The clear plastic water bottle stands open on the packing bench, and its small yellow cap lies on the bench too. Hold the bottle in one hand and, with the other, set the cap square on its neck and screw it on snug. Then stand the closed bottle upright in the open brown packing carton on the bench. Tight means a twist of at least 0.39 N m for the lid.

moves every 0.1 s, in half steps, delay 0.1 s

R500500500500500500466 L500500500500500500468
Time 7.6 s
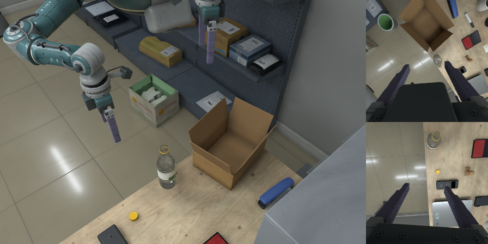C546 R449656396503600499549498413080e399600425 L516619433499600499518499402080e539580481

R500500500500472500500 L497504501500508500500
R500500500497430501500 L494510501500522500500
R500500500497398501500 L492514502500532500500e505496503
R500500500497386501500 L491518504500536500500e508492505
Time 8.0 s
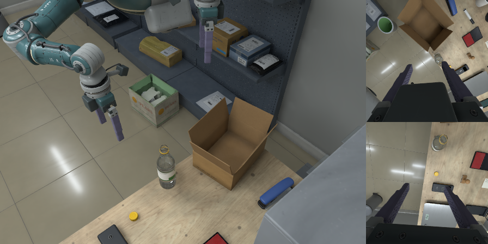C546 R449656396503600499573497432076e399600425 L515620434499600499509499400062e539580481

R500500500497384501500 L491520504500536500500e508492505
R500500500497386501500 L488522504500536500500e505496503
R500500500497386501500 L486522503500536500500e502494501
R500500500496386502500 L486526503500536500500e502500501
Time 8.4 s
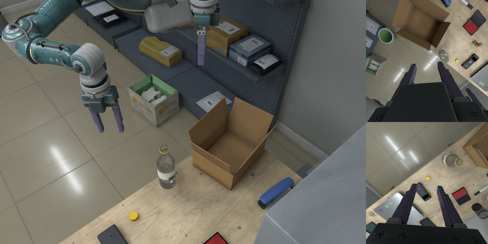C546 R449656396503600500600497505046e399599425 L513624434499600499484499401048e540579481

R500500500494386501500 L485528505500536500500
R500500500496386500500 L485530505500536500500
R500500500497384501500 L482530505500536500500
R500500500497384501500 L483530504500534500500
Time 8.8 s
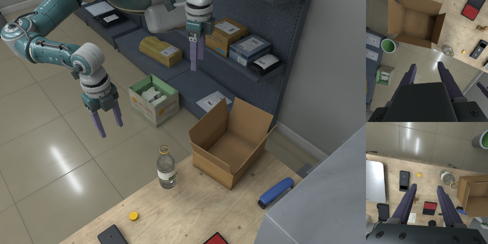C546 R449656396503600499567499575046e399598425 L510630435499600499459499409048e540580481

R500500500497384501500 L482530505500536500500
R500500500496386502500 L485530505500536500500
R500500500496388502500 L483530504500536500500
R500500500497386501500 L483530504500534500500
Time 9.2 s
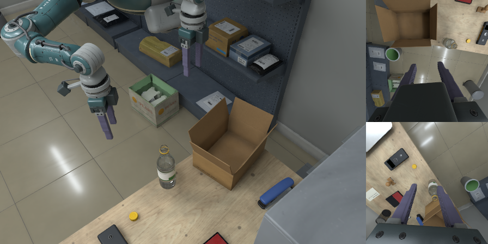C546 R449656396503600499493501600046e399598425 L506636436499600500438499422048e539584481

R500500500497384501500 L484530506500534500500
R500500500496386500500 L484530506500536500500
R500512496489408502500 L483530504500536500500
R500532488479442508500 L483530504500536500500
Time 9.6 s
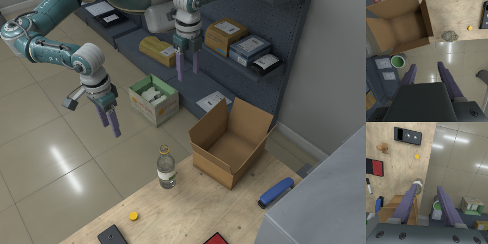C546 R449656396503600499424503565046e399598424 L503643437500600500420499440048e538588480

R501550484470468510500 L485530505500534500500
R499554483467476507500 L484530506500536500500
R499552483467478507500 L482530505498536499500
R499552483467478507500 L483530504500536500500
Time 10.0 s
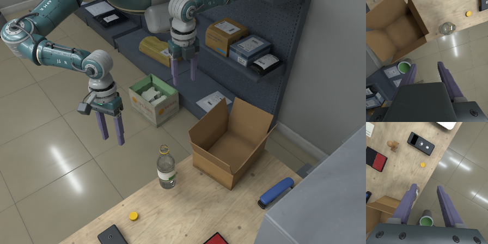C546 R448665393500598479410509544046e398599426 L500649438500600500408500461048e537591480

R504552483467478507500 L483530504500536500500
R502550482464478508500 L483530504500536500500
R502550482464478508500 L482530505500536500500
R502548482467478507500 L485530505500534500500
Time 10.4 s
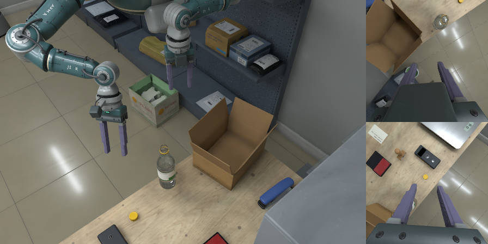C546 R449676389499590457404512527046e398604428 L496655439500600500401500486048e535594480

R504548483467478507500 L485528505500534500500
R504548483466478509500 L485528505500534500500
R504548483464478508500 L485526505500536500500
R504546483465478506500 L486526503500536500500
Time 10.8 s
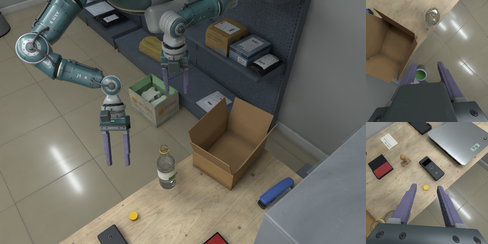C546 R449686386503578437401511509046e399612431 L493661440500600500401500510048e533597479

R504546486467476507500 L488524504500536500500
R505546484466476509500 L489520502500536500500
R505544484466478509500 L491518504500534500500
R504544486467478507500 L492516502500534500500
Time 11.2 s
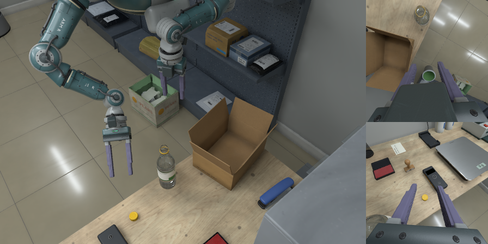C546 R450696383510561422401505491046e402621436 L491665440500600500406500535048e531599479

R505532492475482506500 L494512501500526500500
R504516498
hold
L500500500499500502500
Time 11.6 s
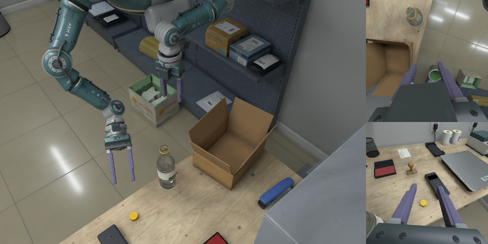C546 R451701381517550415402500481046e407628440 L490667441500600501413500549048e529600479

hold
hold
R498500499
R498508499e502508497 L500508500e498506499
R500524500e502522497 L500522500e498520499
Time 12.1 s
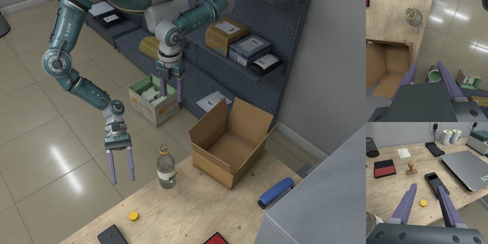C546 R451701381517550415402500481046e407628440 L490667441499600500413499549048e530600479

R500540500e503538499 L500540500e498536499
R500552500e506550502 L500552500e497546501
R500554500e507550504 L500554500e497550501
R500548500e503546502 L500548500e497546501
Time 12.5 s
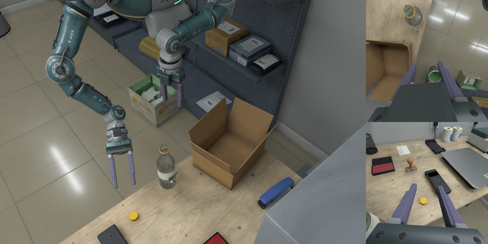C546 R451709381517550415402500481046e408635440 L490675441500600500413500549048e530607479

R500542500e500542500 L500542500e498542499
R500540500e498542499 L500540500e498540499
R500542500e500542500 L500542500e498542499
R500540500e498542499 L500540500e500540500
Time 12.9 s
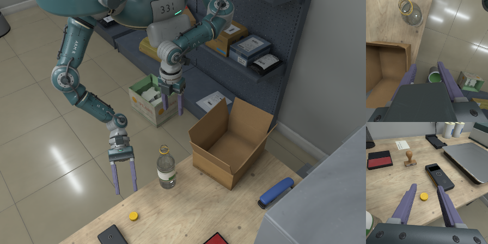C546 R451718381517550415402500481046e408644440 L490684441500600500413500549048e529616479

R500542500e500542500 L500542500e498542499
R500538500e498540499 L500538500e500542500
R500530500e493534496 L500530500e501536498
Re492520495 Le501520498
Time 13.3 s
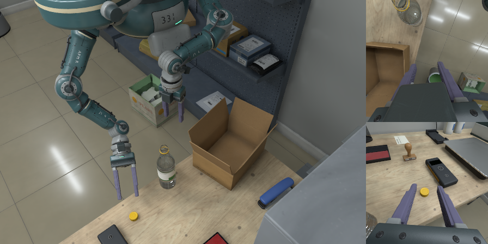C546 R451726381517550415402500481046e408652440 L490692441500600500413500549048e529624479

hold
hold
hold
hold
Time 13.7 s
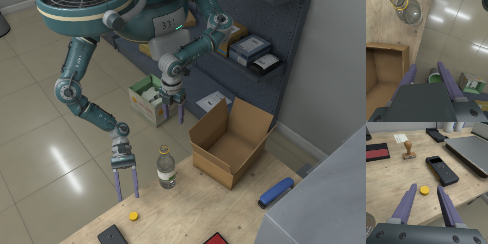C546 R451728381517550415402500481046e407655440 L490694441500600500413500549048e530627479

hold
R505526484
R510550469
R514562464
R512558467500500500500
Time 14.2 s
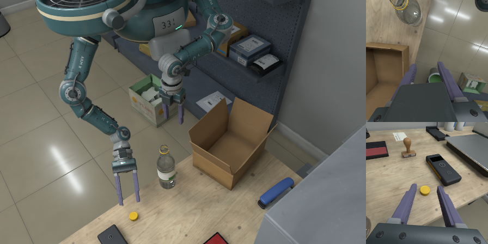C546 R452733378517550415402500481046e412658440 L490694441500600500413500549048e530627479

R507546474
R504532483
R498518492
hold
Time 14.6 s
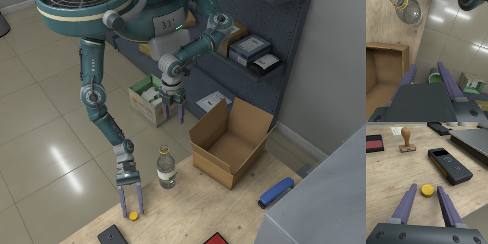C546 R454742373517550415402500481046e426663443 L490694441500600500413500549048e530627479

R498502499
hold
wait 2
R500500500500500500460
R500500500500500500460
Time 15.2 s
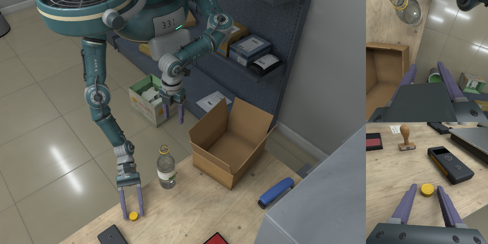C546 R454743372517550415402500481046e428664443 L490694441500600500413500549048e530627479

R498500499500500500460
R498500499500500500460
R500500500500500500464
hold
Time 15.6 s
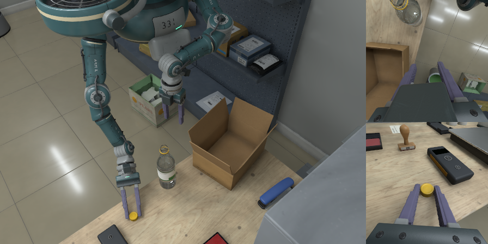C546 R454743372517550415402500481031e428664443 L490694441500600500413499549048e530627479

R501490503
R497470508
R496452514
R500440533500494500500
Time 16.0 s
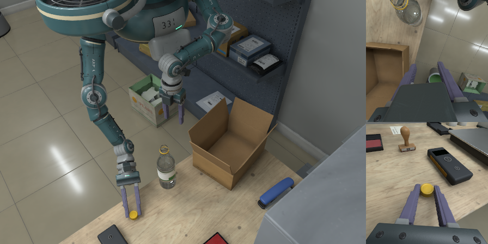C546 R454741373516550415402500481030e423663442 L490694441500600500413500549048e530627479

R508432555498486499500
R514442578498478499500
R523460595498470499500
R532472606498466499500
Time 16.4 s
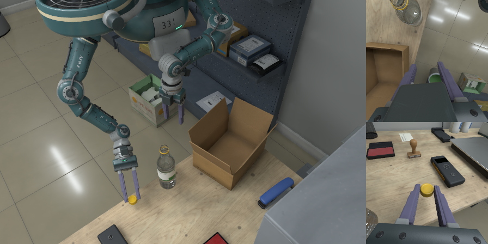C546 R454729383523550417404500473030e407655440 L490694441499600500413499549048e530627479

R538474607498462499500
R544468602501462498500
R550460596501460498500
R557456593500460500500e487484494
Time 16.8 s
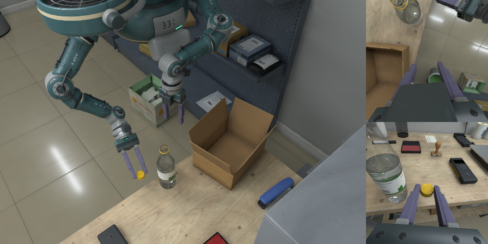C546 R461723404542550425413500451030e399651442 L490694441499600500413499549048e530627479

R561456591498460499500
R563462590499462497500
R563468595501462498500
R563472595500462500500
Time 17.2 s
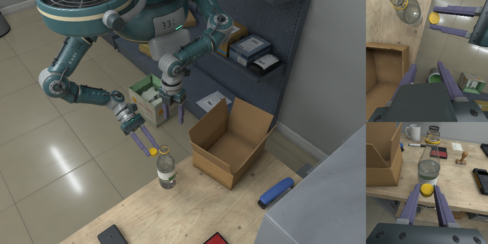C546 R473714423561550439429500429030e397649442 L490694441499600500413499549048e530627479

R566474590500464500500
R566474561501472498500
R560474524501482498500 L500502500
R541482502 L500518500
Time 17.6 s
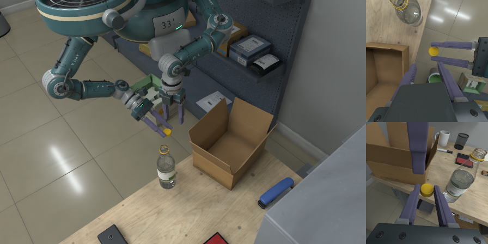C546 R486709440574550455448500415030e399651443 L490694441500600500413500549048e530627479

R519492500500496500500 L500538500
L499552502
R498500499 L499554502
L500546500
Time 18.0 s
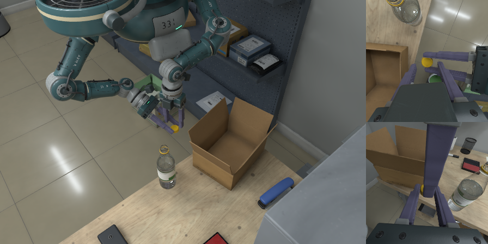C546 R491706440576550458452500412030e401652442 L490700441500600500413499549048e529630479

L500536500
L500522500
hold
hold
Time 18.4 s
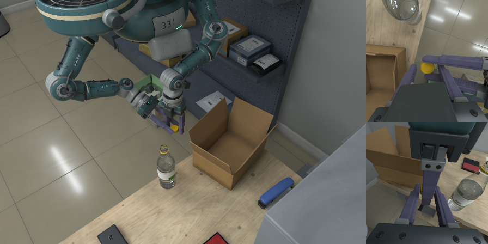C546 R491706440576550458452500413030e401652442 L490708441500600500413499549048e527634480

hold
L501498498500500500460
L500500500500500500460
L500500500500500500460
L500500500500500500460
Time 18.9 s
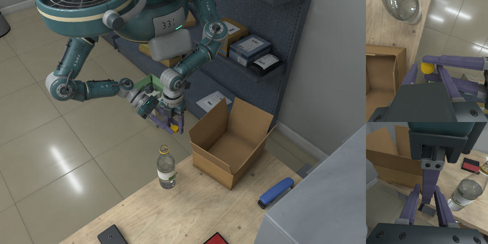C546 R491706440576550458452500413030e401652442 L490708441500600500413500549038e527634480

L500500500500500500466
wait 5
R500500500500500500540
R500500500500500500540
R500500500500500500540
R500500500500500500540
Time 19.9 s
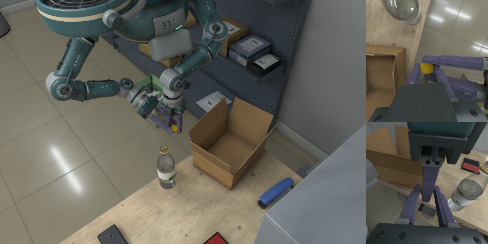C546 R491706440576550458452500413030e401652442 L490708441499600500413499549030e527634480

R500500500500500500540
R500500500500500500539
hold
hold
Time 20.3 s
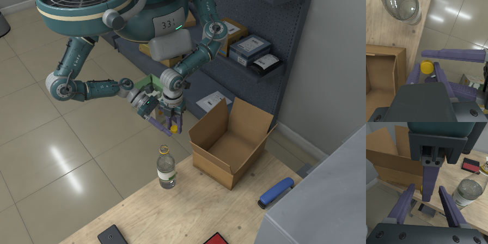C546 R491706440576550458452500413059e401652442 L490708441500600500413500549030e527634480

hold
hold
R491502504
R469508516
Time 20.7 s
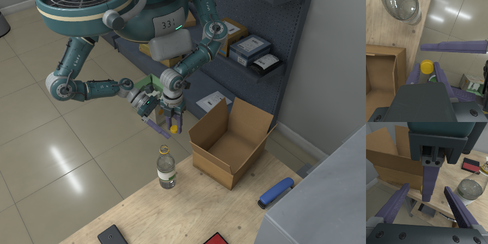C546 R491706440576550458452500413080e401652442 L490708441500600500413500549030e527634480

R440512519500506500500 L501490498500494500500
R417510504503516502500 L502464497500480500500
R410504478504524505500 L503436495500468500500
R422502455506530506500 L506414494501462498500
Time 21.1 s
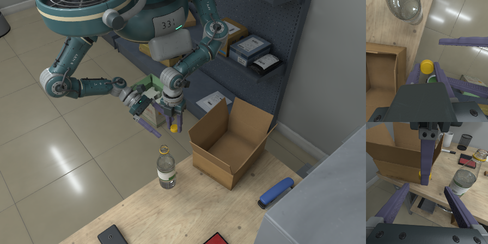C546 R480708442573551455447501415080e396649444 L490705441499600500410500544030e527633480

R450504437506534509500 L509402494501460498500
R488506426510536511500e516502482 L507396493500460500500e514444490
R516500427510534511500 L506402494500460500500
R527488432508530510500 L506414494500460500500
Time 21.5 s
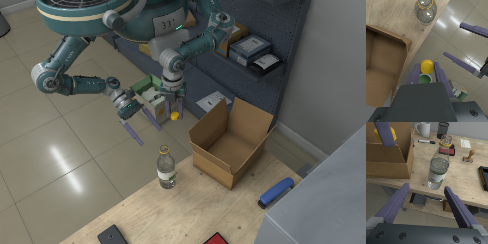C546 R469709431559557443430501429080e393645442 L491686439500600500402500518030e531624479

R519482448506522509500 L504438498502466501500
R511486471 L501466498502480501500
hold
R500500500
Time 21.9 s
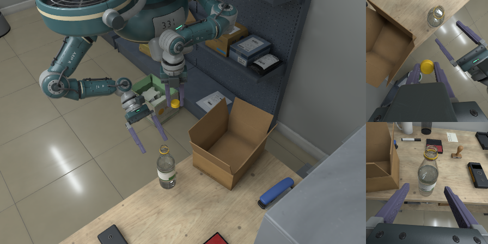C546 R474706420546563437420500441080e398647438 L492673438500600500400500495030e532617478

hold
R501502498500500500494 L500502500500498500500
R505508492 L500500500501466498500
R515516481 L500500500501426498500
R522526469 L500500500500398500500
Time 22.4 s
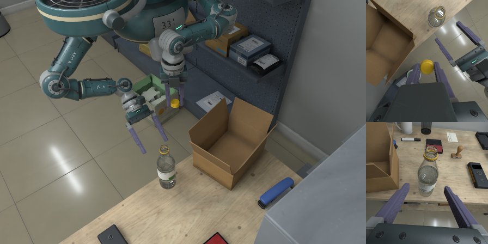C546 R474707420546563437420500441076e399647438 L492673439500600500401500487030e531617478

R526532462 L500500500500392500500
R526532462 L501500498500392500500e502500501
R525530461 L500500500500390500500
R521524466 L500500500500390500500
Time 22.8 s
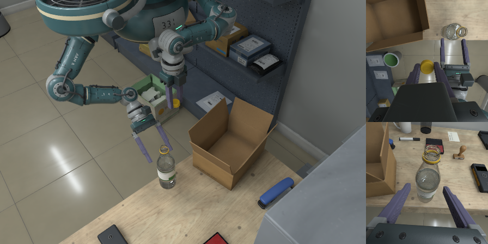C546 R479713413546563437420500441074e403650437 L492673438500600500434500425030e531618478

R520518472 L500500500500392500500
R517514477 L500500500500390500500
R514510483 L500500500500394500500
R508504488 L500500500500424500500
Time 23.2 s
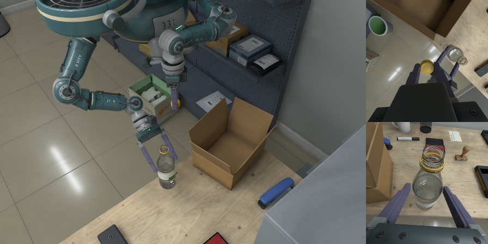C546 R483717407546563437420500441074e407653437 L492673438500600500504500400030e531620478

hold
L500500500500492500500
hold
hold
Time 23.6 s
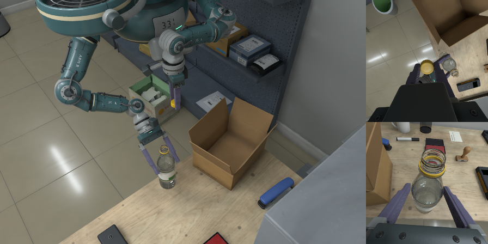C546 R484717405546563437420500441074e408653436 L492673438500600500537500407030e531621478

R500500500500500500497
hold
hold
R500500500500500500497
R500500500500500500497
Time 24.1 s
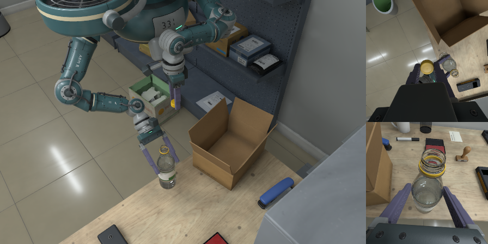C546 R484717405546563437420500441071e408653436 L492673438500600500537500407030e531621478

hold
R500500500500500500497
hold
R500500500500500500497
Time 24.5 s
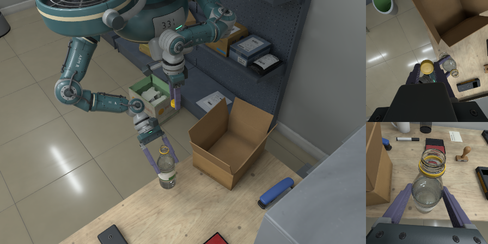C546 R484717405546563437420500441065e408653436 L492673438500600500537500407030e531621478

hold
R500500500500500500497
hold
R499490502500500500497
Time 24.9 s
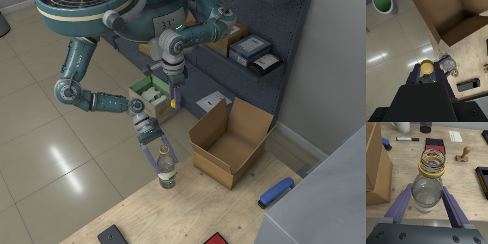C546 R484717405546563437420500441061e408653436 L492673438500600500537500407030e531621478

R499462502
R503438514500494500497
R509430549500482500500
R513446587500472500497
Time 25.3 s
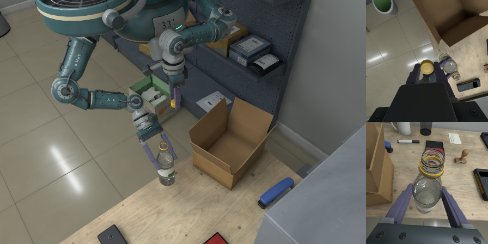C546 R484711406547563438420500440059e406650435 L492673438500600500537500407030e531621478

R516466610499464497500
R517482611499462497497
R515490600500468500500
R514494575500476500497
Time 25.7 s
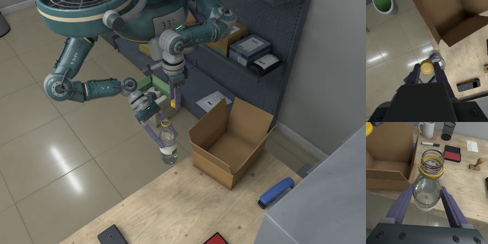C546 R487703426560563450436500423058e402648436 L492673438500600500537500407030e531621478

R508496540
R502498511498494499497
R500498500500498500500
hold
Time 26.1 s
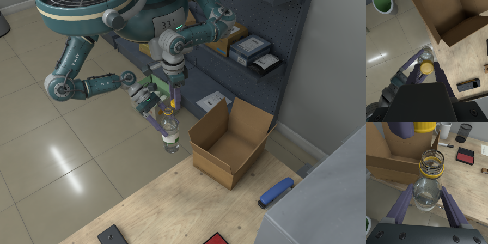C546 R488702436565563457445500417058e402650438 L492673438500600500537500407030e531621478

hold
R499498497498500499497
hold
L491502499
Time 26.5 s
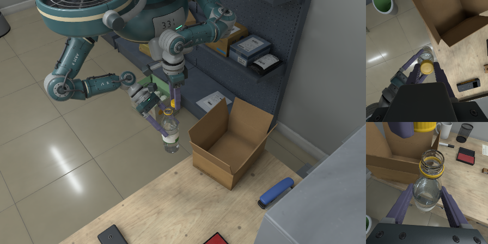C546 R488702436565563457445500416058e402649437 L492673438500600500537500407030e531621478

L472506499
L462510497
L469518497
L484522499
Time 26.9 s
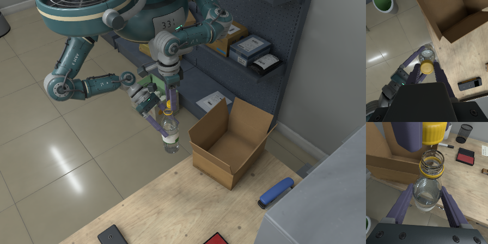C546 R488703436565563457445500416057e402649438 L488674438500600500537501407030e527621477

L496520500
L498516499
L500514500
L500512500500516500500
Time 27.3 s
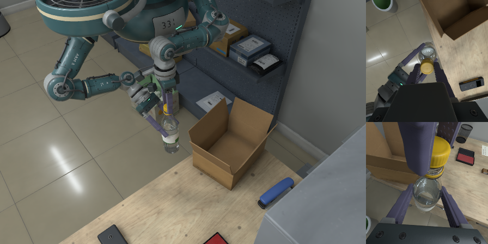C546 R488703436565563457445500416057e402649438 L486678438500600500537500407030e525623477

L500508500498556499500e503492499
L500504500500592500500
L502502501500608500500
L502502501502612501500
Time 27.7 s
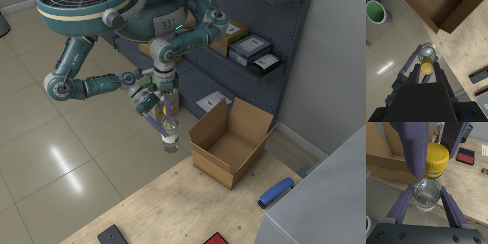C546 R488703436565563457445500416057e402649438 L486679438500600499505499400030e526622477

L501502503501612498500
L500502500501612498500
L500502500501612498500
L500502500503612499500
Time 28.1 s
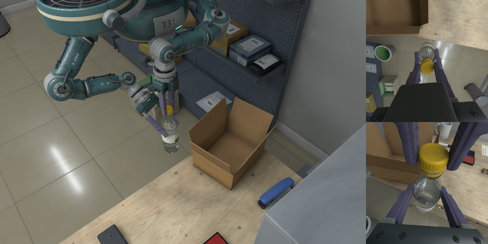C546 R488703436565563457445500416057e402649438 L486680438500600499434499425030e526621477

R500498500500500500500 L501502503501612498500e499488497
L501502503501612498500
L502502501501612498500
L500502500503612499500
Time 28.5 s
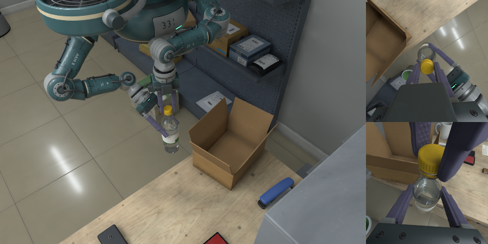C546 R488703436565563458445500416057e402649438 L486680438500600499400500494030e526620476

L500502500501612498500
L500500500500612500500
L502500501500612500500
L502502501500612500500e499490497
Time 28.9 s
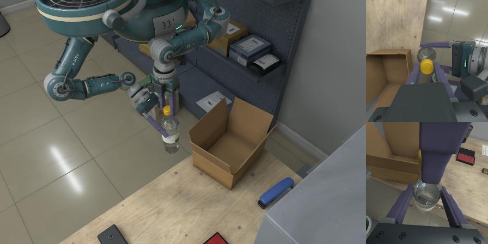C546 R488703436565563457445500416057e402649438 L486680438500600500424500565030e526619476

L500502500501612498500
L500500500501612498500
L500500500500612500500
L500502500500612500500
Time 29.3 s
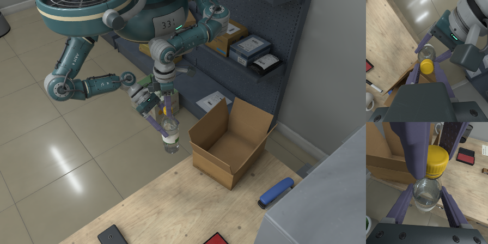C546 R488703436565563457445500416057e402649438 L486680438500600500492500600030e526618476

L500502500500612500500
L500500500500612500500
L500500500500612500500
L500500500500608500500e502494501
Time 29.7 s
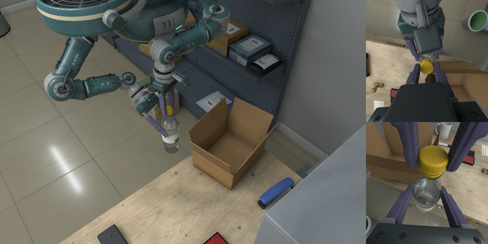C546 R488703436565563457445500416057e402649438 L486680438500600500564500577030e526618476

L500500500500596500500
L502500501500584500500
R501498503 L501500503500568500500
R502500501 L501500503500550500500
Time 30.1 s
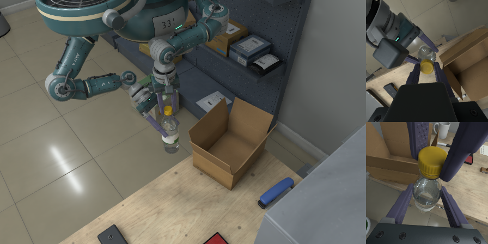C546 R488703436564563456443499418058e402650438 L486680438500600500597500522030e526617476

R499498502
L500498500502512501500
hold
hold
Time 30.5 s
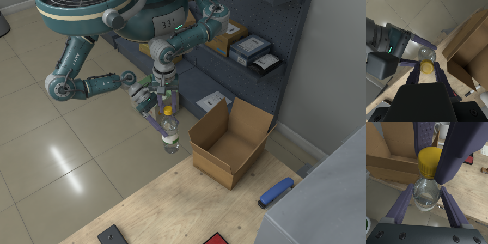C546 R488703436564563456444499417059e402650438 L486680438500600500600500501030e526617476

L500500500500502500510
hold
hold
hold
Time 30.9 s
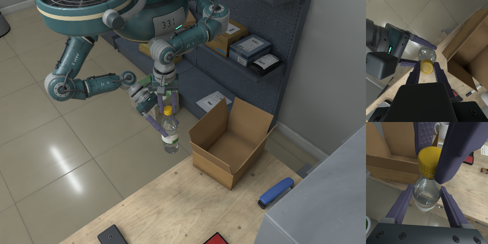C546 R488703436564563456444499417058e402649438 L486680438500600500600500501030e526617476

hold
R501498498
L500498500
L500486500
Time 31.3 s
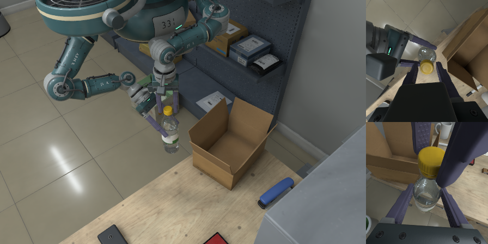C546 R488703436565563457445500416058e402649438 L486680438500600500600500500040e526617476

L502470501
L519470515
L542482531e554482516
L565496551500494500500e581490530
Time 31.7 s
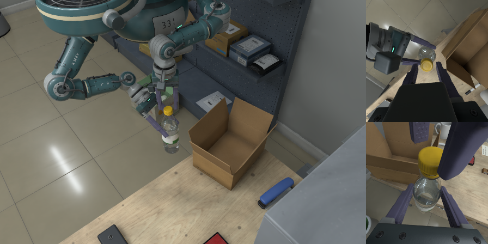C546 R488703436565563457445500416058e402649438 L487676439500600500600500500040e528615476

L577502561500488500500
L582510564502478501500
R502498501 L581516563503468499500
R513492513500488500500 L576520560503462499500
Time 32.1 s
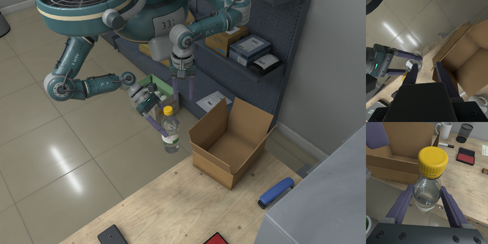C546 R488703436565563458445500416058e402649437 L501676450499600499600501508040e545614485

R529484528500472500500 L569522556501460498500
R541478536498462499500 L566522549501460498500
R545478541498460499500 L564522548501460498500
R545480541500460500500 L564520548503462499500
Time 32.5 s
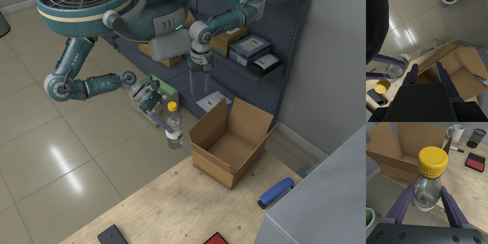C546 R493700441571563468459500409058e403648435 L515680462500600499594500534040e559617497

R542478541501458498500 L560522550502462501500
R540474537501458498500 L560520548500462500500
R536472537500460500500 L555518544501466498500
R533468533498460499500 L537512528501478498500
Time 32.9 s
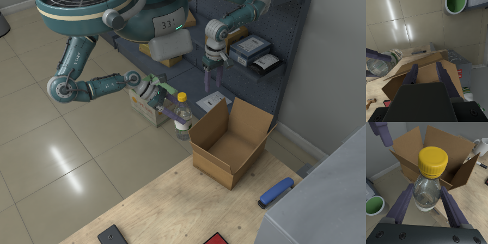C546 R502696449577563490487500401058e408646430 L528684472499600500581501558040e567619512

R528462530498460499500 L516506512
R522452521500460500500
R515444517500460500500
R502434504500460500500
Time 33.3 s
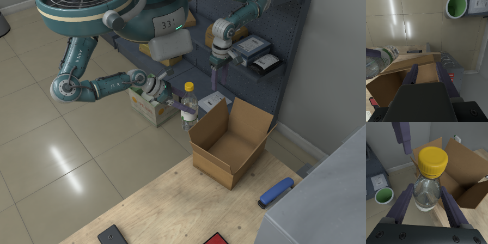C546 R508689455576563512515500401058e414639423 L533686476500600500575500566040e569619518

R491424492498464499500
R496416476499474497500e502394475
R519418462499490497500e513402480
R546430446501506498500e534420484
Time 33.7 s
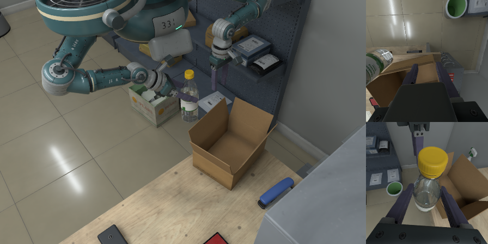C546 R507675455571563530539500408058e416621416 L533686475500600500575500566040e569619517

R568454441500522500500e552462486
R585476441500534500500e562500488 Le500502500
R591492446498542499500e569526492
R589498450499544497500e573536497 Le499492497
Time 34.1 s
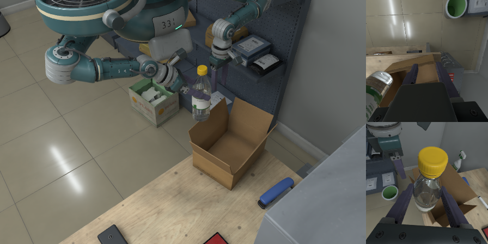C546 R520665444574564522528500404058e425612413 L532686475500600500575500566040e568619517

R586502450499544497500e576542503
R585502452501542498500e575544510 L501498498
R578504455501538498500e574534514
R564502463501532498500
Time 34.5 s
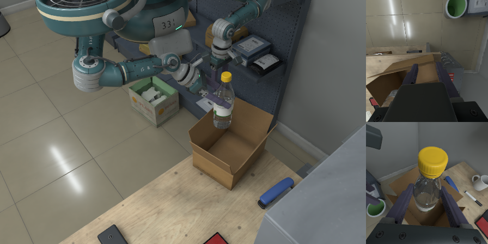C546 R538666435577563500500500400058e441619413 L533686475500600500575500566040e569618517

R536500478501520498500
hold
R499498497
hold
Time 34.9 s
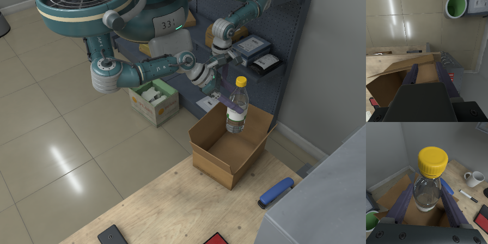C546 R546666430577563489485501401058e449622415 L533686475500600500575500566040e569618517

hold
R508518495
R519542493
R528572494
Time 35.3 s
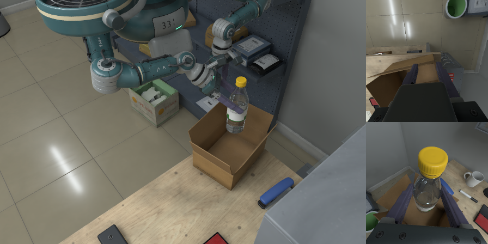C546 R547667429577563489485501401058e449623415 L533686475500600500575500566040e569618517

R530588493
R527604496
R518606497
R508608498
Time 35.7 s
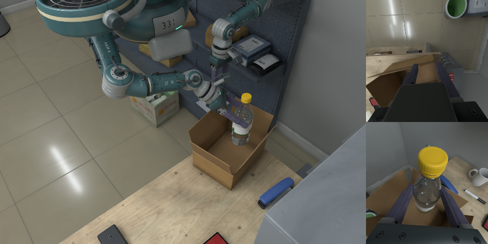C546 R552684428577563489485501401058e455632420 L533686475500600500575500566040e569618517

R503604499
R499594502
R499578502
R498554499
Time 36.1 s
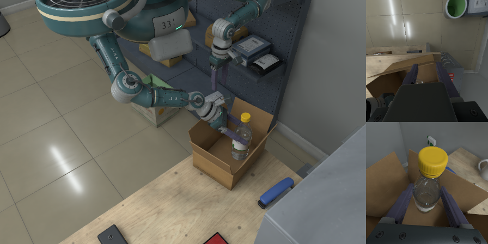C546 R554706428577563489485501401058e458644428 L533686475500600500575500566040e569618517

R498536499
R500524500
R499518502
R500512500
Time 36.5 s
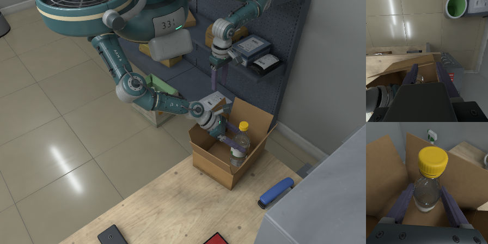C546 R554715428577563489485501401058e460649433 L533686475500600500575500566040e569618517

hold
hold
R500504500499500502518
hold
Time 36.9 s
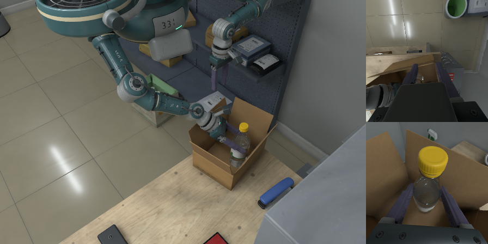C546 R554716428577563489485500401058e460649434 L533686475500600500575500566040e569618517

hold
hold
hold
R498502499
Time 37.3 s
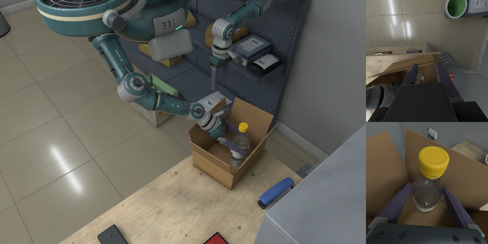C546 R554716428577563488485500401075e460649434 L533686475500600500575500566040e569618517

R498500499
R493484500
R483462501
R469440504
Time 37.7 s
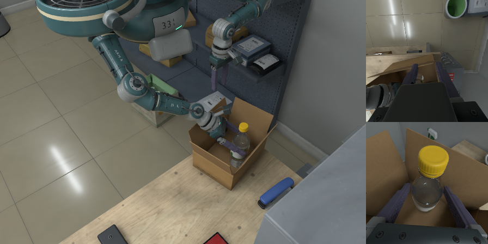C546 R553715428577563488485500401076e460649433 L533686475500600500575500566040e569618517

R458428506
R444424509
R436426511e429474462
R429432511e427476470
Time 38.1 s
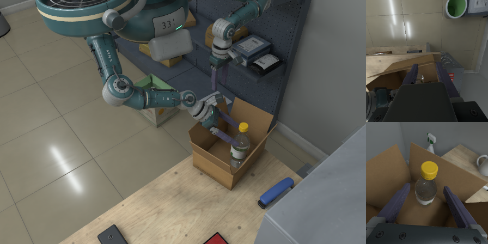C546 R545702429577563488485500401076e449643424 L533686475500600500575500566040e569618517

R429438511e428472475
R435444509e437470479
R445452508e448474486
R464470508e467484493
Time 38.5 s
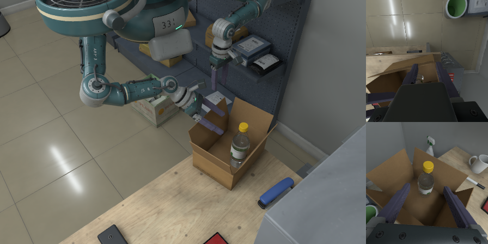C546 R531689431577563488485500401076e435638418 L533686475500600500575500566040e569618517

Re485492498
hold
hold
hold
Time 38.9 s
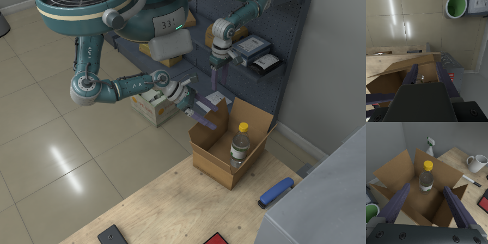C546 R526685432577563488485500401076e431635417 L533686475500600500575500566040e569618517

R500500500
hold
hold
hold
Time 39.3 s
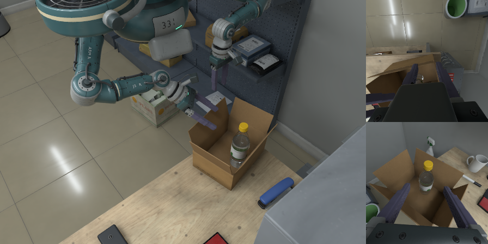C546 R526685432577563488485500401076e431635417 L533686475500600500575500566040e569618517

hold
hold
hold
hold
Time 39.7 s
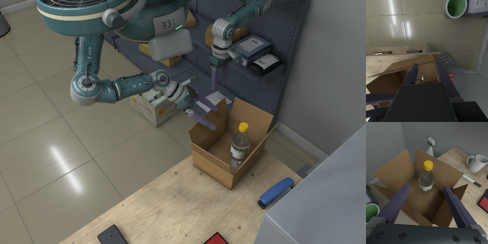C546 R526685432577563488485500401076e431635417 L533686475500600500575500566040e569618517

done
